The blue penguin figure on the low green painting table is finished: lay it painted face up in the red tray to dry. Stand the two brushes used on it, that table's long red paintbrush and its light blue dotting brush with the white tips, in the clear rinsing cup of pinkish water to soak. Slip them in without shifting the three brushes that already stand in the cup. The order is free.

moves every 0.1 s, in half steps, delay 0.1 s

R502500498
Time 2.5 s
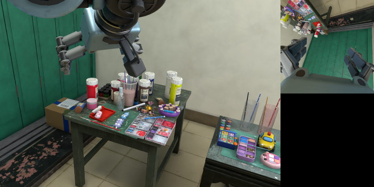C525 R479536375469565569410505456120

R503504505500496498500
R504508515499490492500
R504516527500484486500
R505522535499478480500
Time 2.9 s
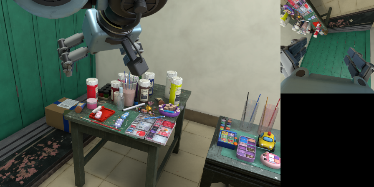C525 R479537377469567568413508452120

R506526541500472476500
R505526543500470474500
R505528543500472474500
R505528543500472474500
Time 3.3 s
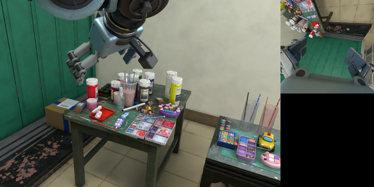C525 R480544387468573560429524434120

R507528544500472474500
R507528546498470473500
R505526545498470473500
R505526545500472474500
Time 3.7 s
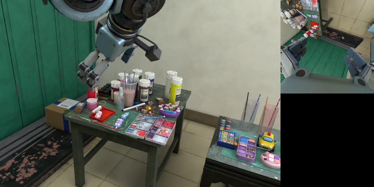C525 R481550396471580553450534420120

R507528544500472474500
R505528543500472474500
R507528544500472474500
R507526546500470474500
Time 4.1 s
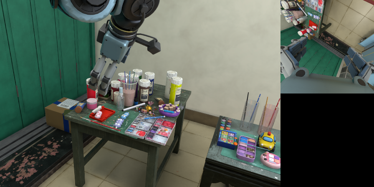C525 R482555405475584548471541413120

R507526546500470472500
R505528545500472474500
R505528543500472474500
R507528544500472474500
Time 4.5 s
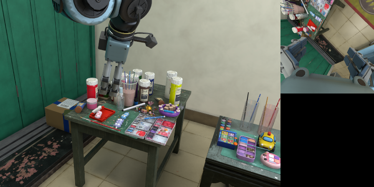C525 R483561414482589543499543410120

R507526546500472474500
R507526546500470474500
R505526543498470473500
R507528546500472472500
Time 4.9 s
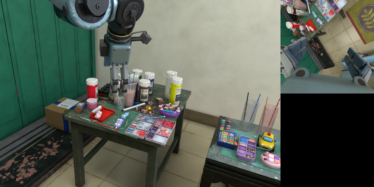C525 R485566423490591539526540412120

R507528546500472474500
R505526545500472474500
R507526546500472474500
R507528546500470474500
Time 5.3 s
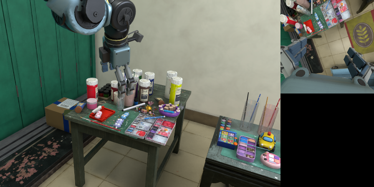C525 R486573434502593538554531421120

R507528544500470474500
R505526545500470474500
R505526545500472474500
R507526546500472474500
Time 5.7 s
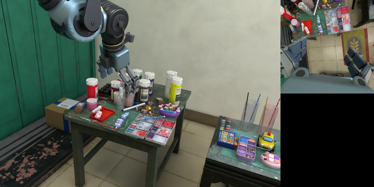C525 R487578443510592538572520434120

R507526544500472474500
R505524543500472476500
R504520537499478480500
R504516527501484484500
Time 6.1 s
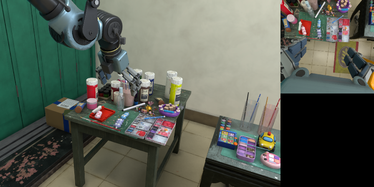C525 R488584452518590540586505449120

R504510515502490490500
hold
hold
hold
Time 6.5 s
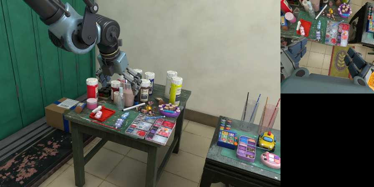C525 R489585455521588542589500455120

hold
hold
R502498498
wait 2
R502502500500500500460
R504512513502500500460
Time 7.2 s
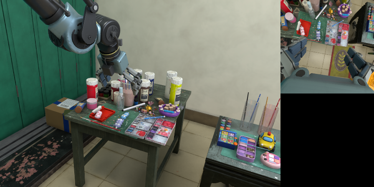C525 R489585455521588542589500455120

R503526531504498499460
R506546554507498497460
R506560568509498495460
R506568576511498494460
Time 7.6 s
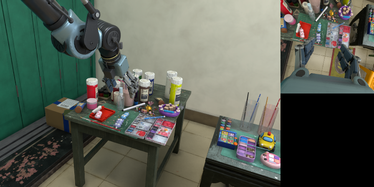C525 R489590461522587544589500455076

R506568578513498494473
R508570580513498496500
R505570582513496496500
R506570580513496496500
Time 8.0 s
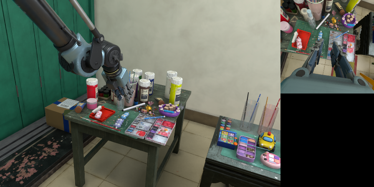C525 R491605477525582551590500456031

R506568580513498496500
R506566576511498496500
R505560570511498496500
R506548554509498495500
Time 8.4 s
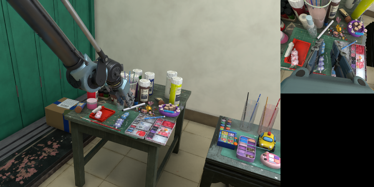C525 R492619493527577559591500458031

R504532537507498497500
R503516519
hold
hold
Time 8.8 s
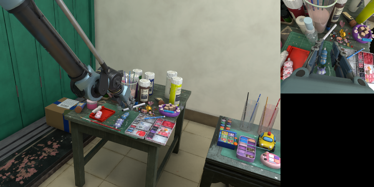C525 R493627502528573562591500459031

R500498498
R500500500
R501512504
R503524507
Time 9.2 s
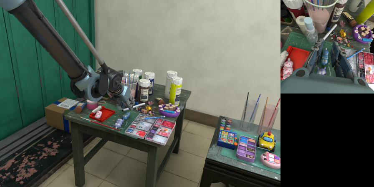C525 R493627502528573562591500459031

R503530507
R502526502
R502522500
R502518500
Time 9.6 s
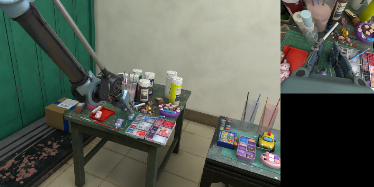C525 R493632503528573562591500459031

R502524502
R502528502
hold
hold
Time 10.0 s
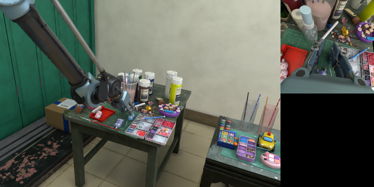C525 R493633503529573562591498459030

R501508504
R503492505
R516478501501494506500
R531470495501488504500
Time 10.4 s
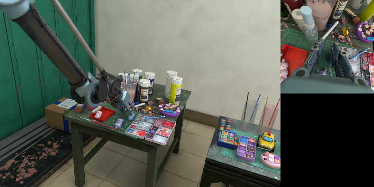C525 R493633503529573562591498459030

R536476491502484502500
R531488495502486500500
R521494495500492500500
hold
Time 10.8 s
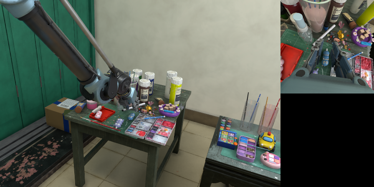C525 R499628502522573565595500468031

hold
R500500500
hold
hold
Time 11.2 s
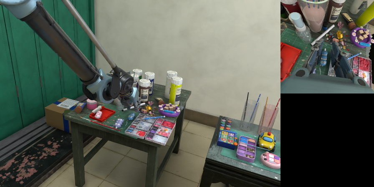C525 R500628502521573565595500469031

hold
R500500500
hold
hold
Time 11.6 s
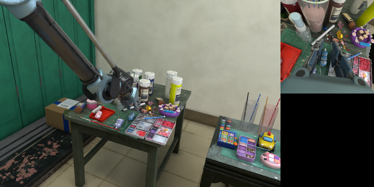C525 R500628502521573565595500469031

hold
R500514500
R500526502
R502530502
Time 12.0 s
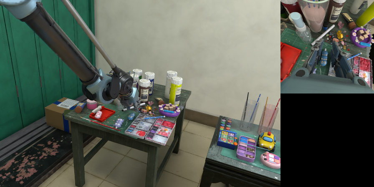C525 R500629502521573565595500469031

R502526500
R500522500
R500516500
hold
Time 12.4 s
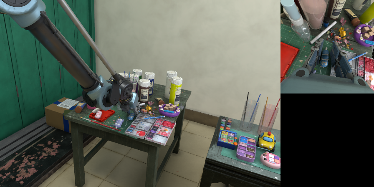C525 R500635502521573565595500469031

hold
R502504500500500500490
R502502500
R502500500
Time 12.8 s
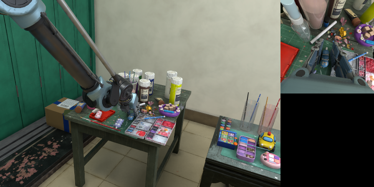C525 R499635503521573565595500469024

R502500500500500500494
hold
hold
R499480494
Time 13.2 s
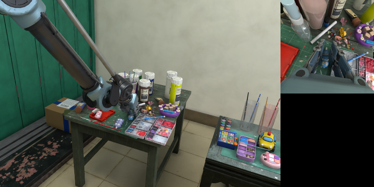C525 R500635503521573565595500469023

R495462483
R477448464500496500500
R457452455500492500500
R426470478500484502500
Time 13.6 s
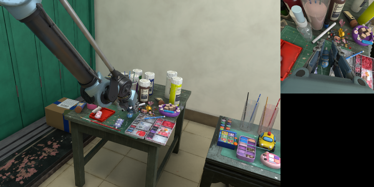C525 R496627498520573565596500471023

R406494516500478502500
R397506538500474500500
R403506539500474500500
R424504531500478502500
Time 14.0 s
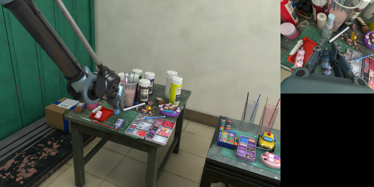C525 R480626500512573567599500483023

R450504521500486502500
R474500512
R491500505500496500500
R500498500500498500500
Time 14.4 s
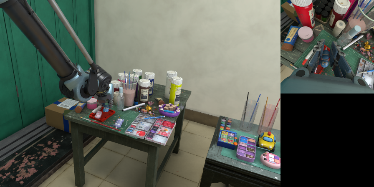C525 R468627505504573568600500493023

hold
R502500498
R502506500500506500500
R500510500500512500500
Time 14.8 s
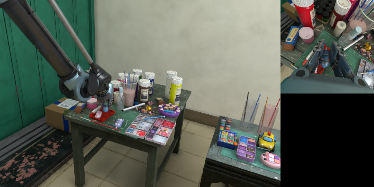C525 R468627505504573568600500494023

R498516500500512500500
R500520500500508500500
R500524500500504500500
R500522500
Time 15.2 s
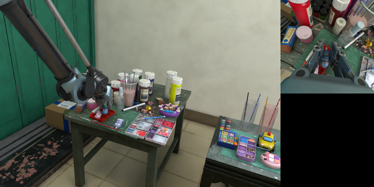C525 R468631505509573568599500487023

R500518500
R500514500
hold
R502502498
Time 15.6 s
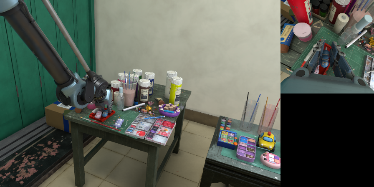C525 R468634505509573568599500487023

hold
hold
R502502498500500500510
R502500498500500500506
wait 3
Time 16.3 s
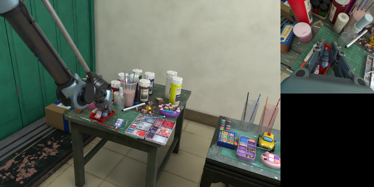C525 R468634505509573568599500487023

hold
R500500500
hold
hold
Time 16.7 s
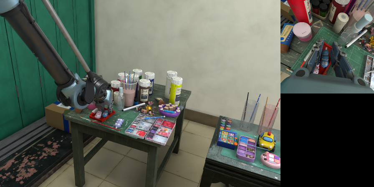C525 R468634505509573568599500487029

hold
hold
hold
R500480500
R502462498500502502500
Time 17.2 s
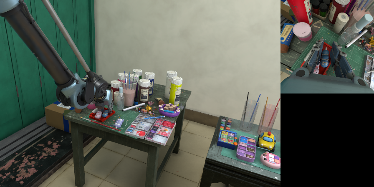C525 R468634505509573568599500487029

R503458492497506506500
R506468489492512511500
R509480483489518519500
R511488480488524524500
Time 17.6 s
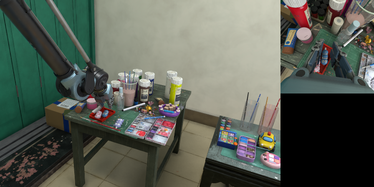C525 R468627503509576564598505481029

R514492478486526526500
R512494478486526526500
R514494476486526526500
R512494476486526526500
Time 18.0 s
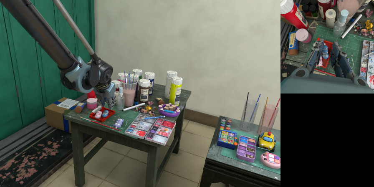C525 R471625498504584555589522460029

R512494478486526526500
R510494477486526526500
R512494476486526526500
R512494478486526526500
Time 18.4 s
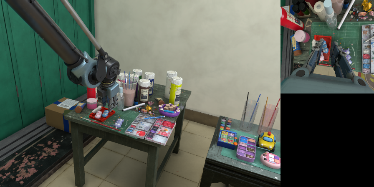C525 R473624494499588547577531444029

R512496478486526526500
R512498478486526526486
R512500478486526526500
R512500478486526526500
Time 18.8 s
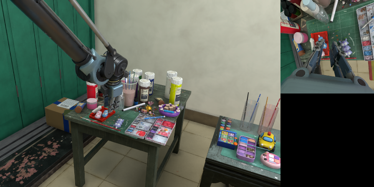C525 R475624489490591539558537428018

R512500478486526526500
R512500478486526526500
R510502477486526526500
R512502478486526526500
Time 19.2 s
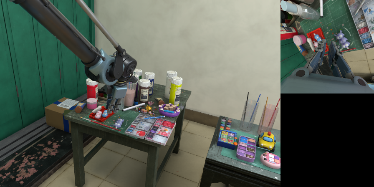C525 R477624485479592533536538415015

R512504478486526526500
R512504478486526526500
R512506478486526526500
R512504478486526526500
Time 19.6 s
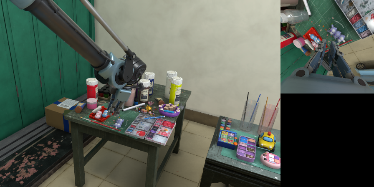C525 R479625480468590529512534407015

R510506477486524526500
R510504477486524526500
R512504478486526526500
R512506478486526526500
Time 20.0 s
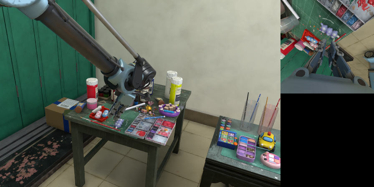C525 R481626476457586527489524404015

R512506478486526526500
R512504478486526526500
R511504480486524526500
R511504481488522524500
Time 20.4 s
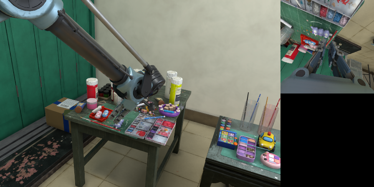C525 R483627471446580528467511406015

R508504485491518519500
R506502489492512513500
R503500494497506508500
hold
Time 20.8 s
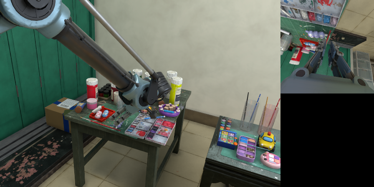C525 R484628468440574529456500410015

hold
hold
R500514502
R501528504
R501534504
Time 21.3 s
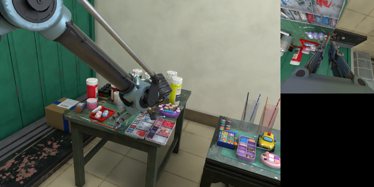C525 R484630469440574530456500410015

R500528500
R500522500
R502516500
R502510500498500500500
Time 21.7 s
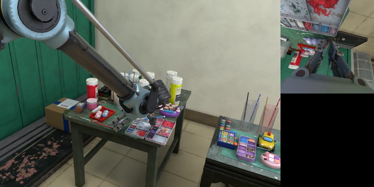C525 R484635469440574530456500410015

hold
hold
R500504498500500500492
R500504500500500500492
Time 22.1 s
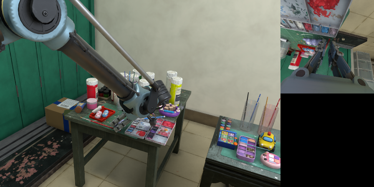C525 R484635469440574529456500410015

R500504500500500500492
R498502498500500500494
hold
hold
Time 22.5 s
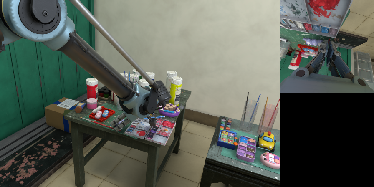C525 R484636469440574530456500410004

R500502500
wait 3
R500490500
R500474500
R500458500
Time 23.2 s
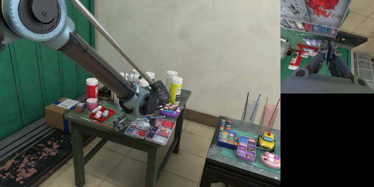C525 R484634469440574530456500410004

R502454500
R502458498
R502468498
R500482500
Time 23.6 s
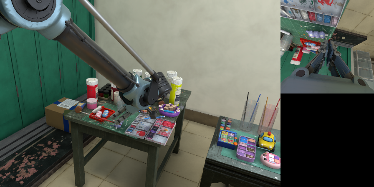C525 R484626469440574529456500410004

R500494500
hold
hold
R513484508501498494500
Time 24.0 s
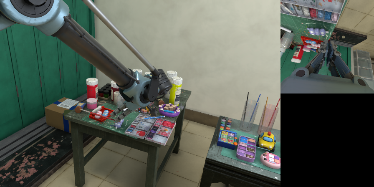C525 R484625469440574530456500410004

R527466520502494486500
R541446535506488477500
R548434544507484471500
R551422547507482467500
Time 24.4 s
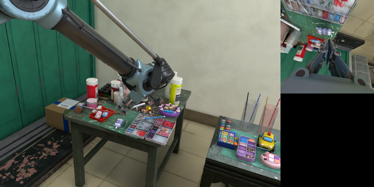C525 R490617474447580528462507408004

R549418548509482467500
R549420548510482465500
R545420548510482465500
R541420547510482465500
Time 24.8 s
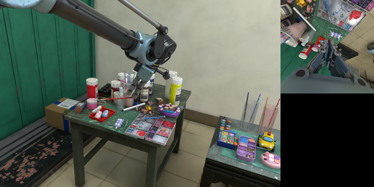C525 R500601483463589526478518404004

R538420544510482465500
R534422542510482465500
R530424541510482465500
R528426541510482465500
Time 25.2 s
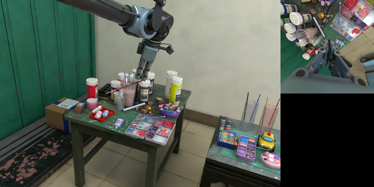C525 R508585492481595527496526404004

R526426541510482465500
R522428538510482465500
R517432535510482465500
R511436534510482465500
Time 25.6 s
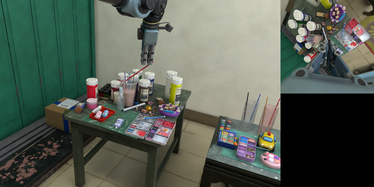C525 R512570500501595531515530406004

R507444533510482465500
R496450536510482465500
R488458537510480465500
R480466537510480465500
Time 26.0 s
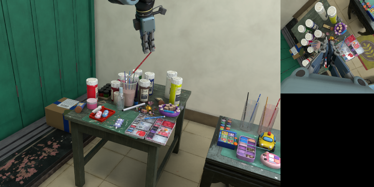C525 R512558508521590538537529412004

R472474538510482465500
R466482537508482465500
R462486537508482465500
R460492534508482465500
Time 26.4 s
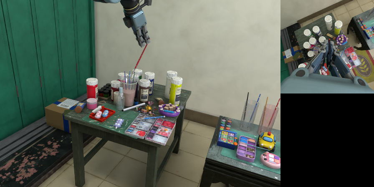C525 R507554515535582545552523418004

R461498530509482467500
R468518523506484475500
R479540517505488483500
R493558507504494490500
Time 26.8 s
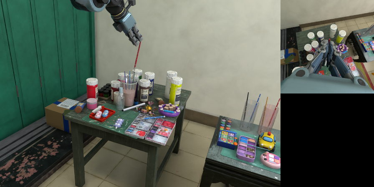C525 R499556521545571554566514426004

R500568500501498496500
R502574498
R500574500
R498572500
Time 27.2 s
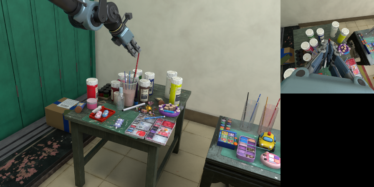C525 R499572522547569555567513427004

R496570501
R495562503
R495548503
R496526499
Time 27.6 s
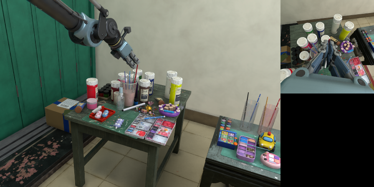C525 R498585523547569555567513427004

hold
hold
hold
hold
hold
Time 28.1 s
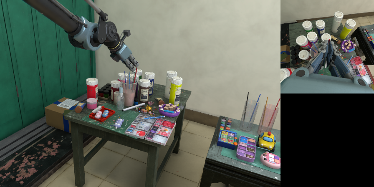C525 R497586522547569555567513427004

R504498501
hold
R502498498
hold
hold
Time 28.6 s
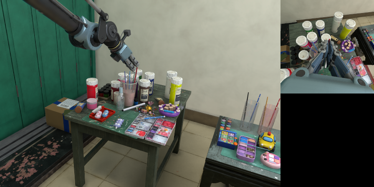C525 R498586522547569555567513427004

R500510500
R500522500
R500526500
R500522498
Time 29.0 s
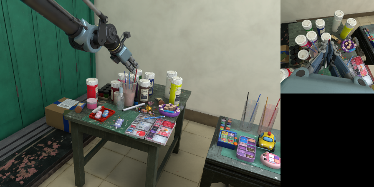C525 R497589523547569555567513427004

R500518498
R502514498
R502508500
R502502500500500500514
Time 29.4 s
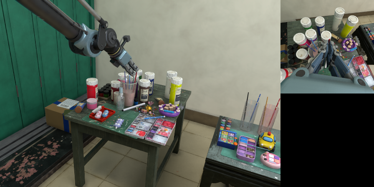C525 R497593522547569555567513427004

hold
R500498498
hold
hold
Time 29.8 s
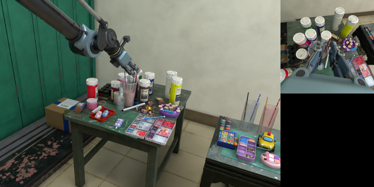C525 R497593522547569555567513427020

hold
hold
hold
R497482493
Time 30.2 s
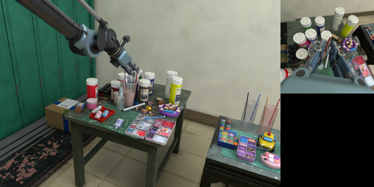C525 R497593522547569555567513427020

R494464487
R501456478500504502500
R521464471498508502500
R553482458494516501500
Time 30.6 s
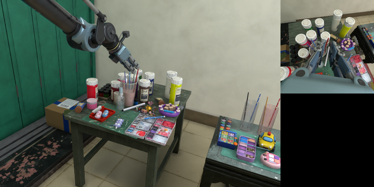C525 R497586519547570554566513426020

R579502448491524503496
R594522442489530504500
R594536444489532504500
R582562452490530502500
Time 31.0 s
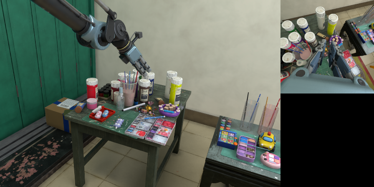C525 R512588509554574541552509415016

R569582458490526500500
R556598466492522501500
R549604469491522503500
R543602474491520503500
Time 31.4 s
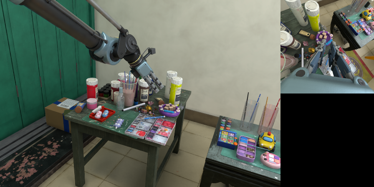C525 R526605500558577526536504407016

R538596478493518503500
R529574480496514501500
R521552485496510501500
R511524492
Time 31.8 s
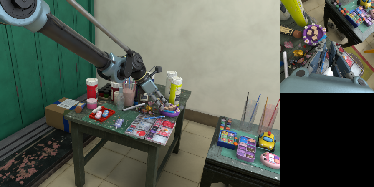C525 R533622496560578516525501403016

R507508497
hold
hold
R502512502500502500500
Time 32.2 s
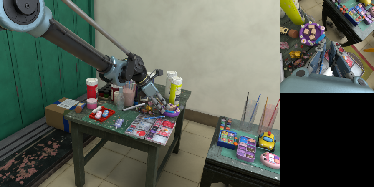C525 R534625495560579515524500403016

R502526502
R502532502500502500500
R502526500
R500524500
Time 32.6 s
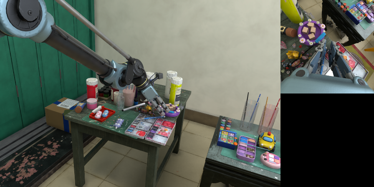C525 R534630496560579514523500403016

R500522500
hold
hold
hold
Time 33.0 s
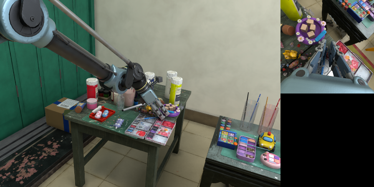C525 R534633496560579514523500403016

R500500498500500502484
hold
hold
R502500500
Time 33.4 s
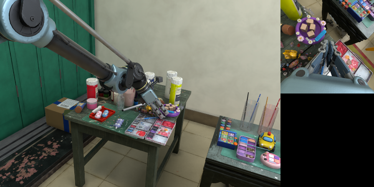C525 R534633496560579514523500403004

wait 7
R500500500
hold
hold
R503480496500502500500
R504460488500506500500
R505464468500518500500
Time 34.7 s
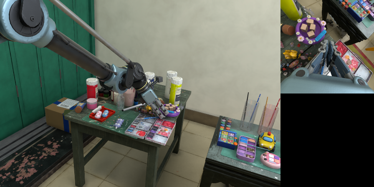C525 R534631495560579513522500402004

R508484449502532500500
R510498435500540500500
R511500431500540502500
R511500431500540502500
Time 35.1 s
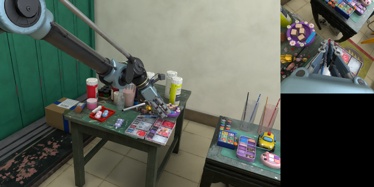C525 R535628487561579503504501400004

R511500431500542502500
R509502431500542502500
R509502431500542502500
R509502433500542502500
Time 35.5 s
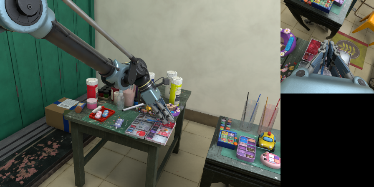C525 R537628472558580486475501403004

R509502433498542502500
R511502431498542502500
R511500433500540502500
R507502442500536502500
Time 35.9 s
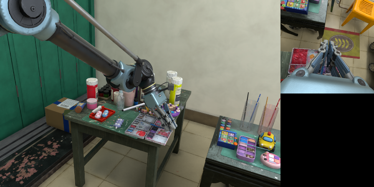C525 R538628458551580470448501414004

R505504452500530502500
R505514468500518502500
R503522482500510500500
R501528494
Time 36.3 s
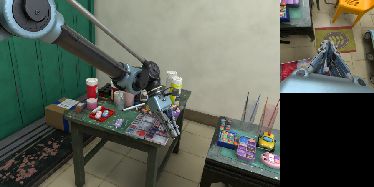C525 R540630448543581460431500427004

R502526498
R502516500
hold
hold
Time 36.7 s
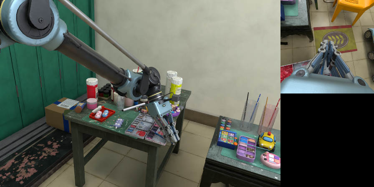C525 R540634448542581459430500428004

hold
R500500500500500500512
hold
hold
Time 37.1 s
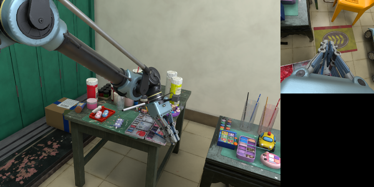C525 R540634448543581459430500428006

hold
hold
hold
R502500498503500505500
R505500495507500509500
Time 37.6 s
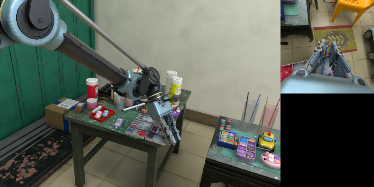C525 R539634448542581459430500428018

R509502491514500514500
R512502490521500522500
R512502488524500526500
R512504490526500528500
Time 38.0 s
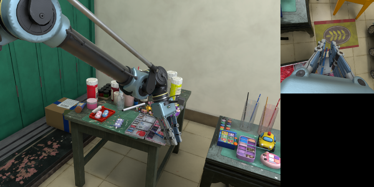C525 R541635446532589469430500428018

R512506490528500529500
R510504489528500529500
R509504491528500529500
R509506493528500529500
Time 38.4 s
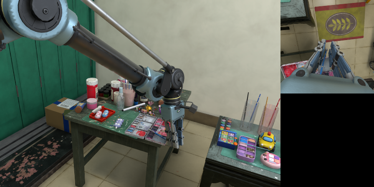C525 R543636444514598486430500428018

R509508493528500529500
R507508493528500531500
R507508493528500531500
R507508493528500529500
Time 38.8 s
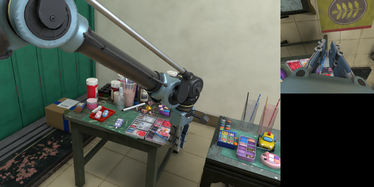C525 R544637443494600506430500428018

R507510495528500529500
R507510495528500529500
R505510497526500528500
R505510495526500528500
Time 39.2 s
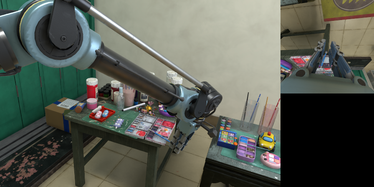C525 R546639442475594525430500428018

R503508496523500524500
R505506497518500517500
R502504498510500512500
hold
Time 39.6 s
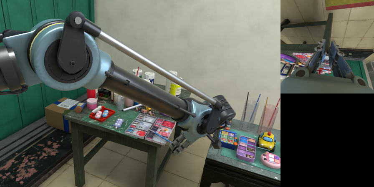C525 R546641442462585537430501428018

hold
hold
R498500502
R497502506500498500482
hold
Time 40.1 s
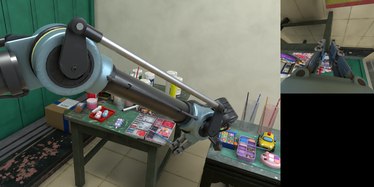C525 R546641442461584538430500428017

R500502502500500500500
R500500498
hold
hold
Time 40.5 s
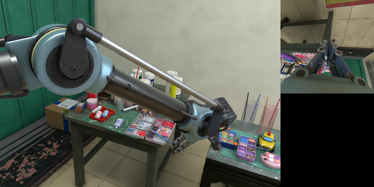C525 R545641442461584538431500428007

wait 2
R502486500
R502472500
R500460500
R500456500
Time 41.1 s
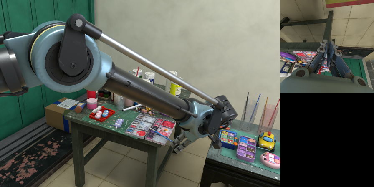C525 R546638442461584538431500428007

R500458500
R502470498
R502484500
hold
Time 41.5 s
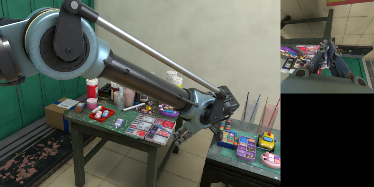C525 R545631442461584538431500428007

hold
hold
R498488510499496494500
R496474524500492486500
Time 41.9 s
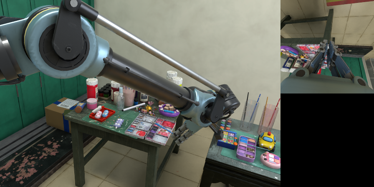C525 R546630442461584538431500428007

R492458539499486478500
R490448549500484472500
R483440556499482467500
R481436558499482465500
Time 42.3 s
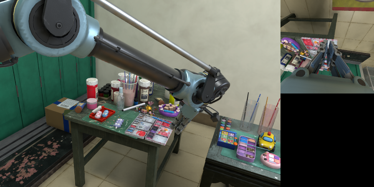C525 R544621451472590534439511421007

R476434561499480465500
R474434561499480465500
R470436560499480465500
R468436560499480465500
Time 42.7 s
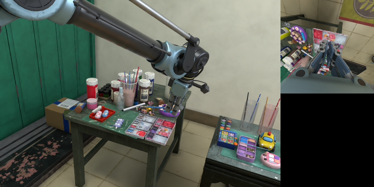C525 R539608463490595530455522414007

R466436561499480465500
R462434561501480466500
R458436560501480466500
R454438560499480465500
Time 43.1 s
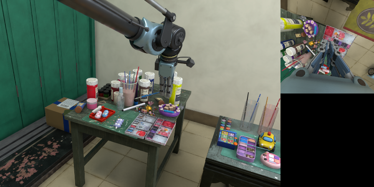C525 R530593477511595529477531408007

R452440559499480465500
R450440559499480465500
R449442557501480466500
R445444556501482466500
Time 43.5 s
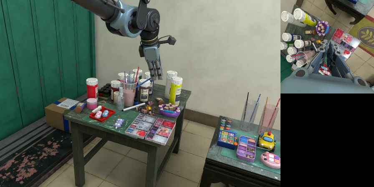C525 R522582488528591530496533406007

R445446554501482468500
R445450554499480467500
R447456552499480465500
R449462553499480465500
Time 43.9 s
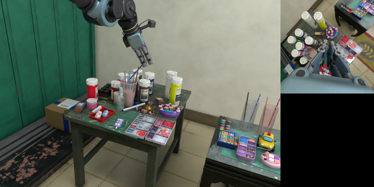C525 R510571500544583535516531406007

R455468552499480465500
R458474548499480467500
R460480546499480467500
R465486545499480465500
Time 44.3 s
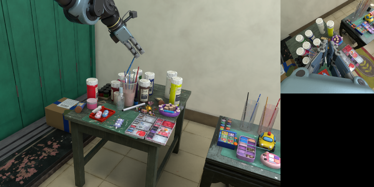C525 R501565510557571541536523410007

R467490545499480465500
R465494543501480468500
R466496539501480468500
R466500537499480467500
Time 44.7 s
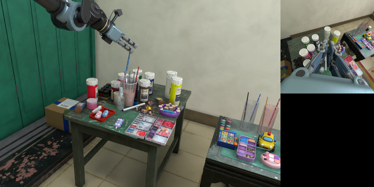C525 R492563521567554551555510417007

R471518530498484471500
R478542523499488480500
R490560513
R499568504500498498500
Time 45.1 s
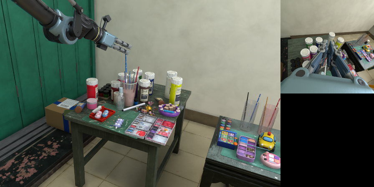C525 R487570526570544557563500422007

R502574498500500500500
R502574498
R504574501
R506570503
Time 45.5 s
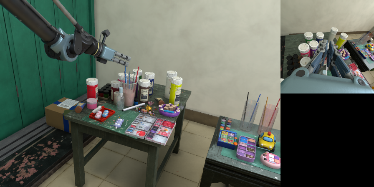C525 R487586526570543557563500422007

R506562503
R506546503
R504526501
hold
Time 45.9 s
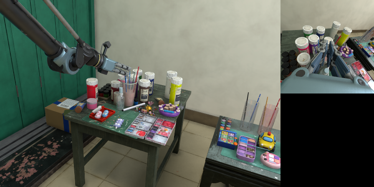C525 R488595527570543557563500422007

hold
hold
hold
R500512500
R500524498
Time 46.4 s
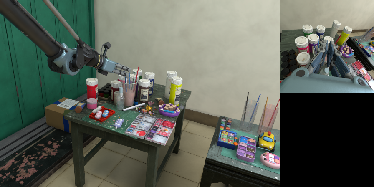C525 R488596527570544557563500422007

R500528498
R500522498
R500518500
R500514500
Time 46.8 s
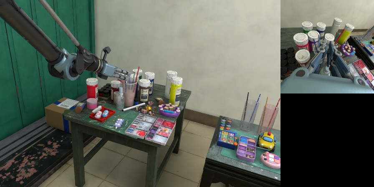C525 R488601527570544557563500422007

R500508500
R502502498500500500511
hold
hold
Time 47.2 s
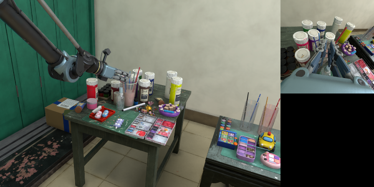C525 R488603527570544557563500422018

hold
hold
hold
hold
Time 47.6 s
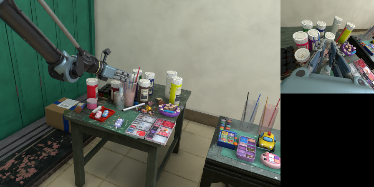C525 R488603527570544557563500422018

hold
R489490490
R477478480
R463462468
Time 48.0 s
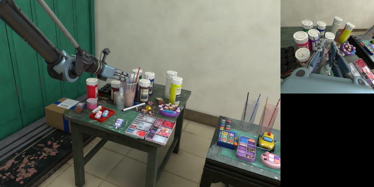C525 R486601525570544557563500422018

R456454461
R450448458
R454452460
R465462468
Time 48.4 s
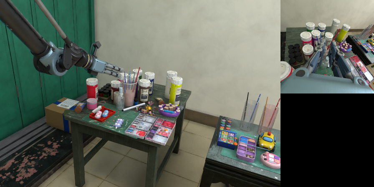C525 R476591517570544557563500422018

R475474478
R488486488
hold
hold
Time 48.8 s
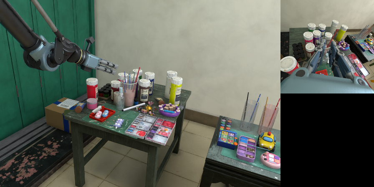C525 R472588514570544557563500422018

hold
hold
hold
hold
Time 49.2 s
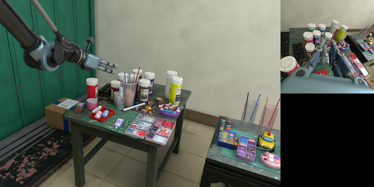C525 R472588514570544557563500422018

hold
hold
hold
hold
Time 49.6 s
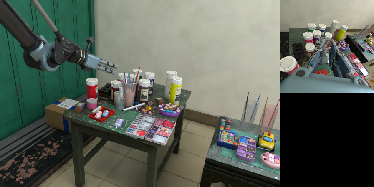C525 R472588514570544557563500422018

done
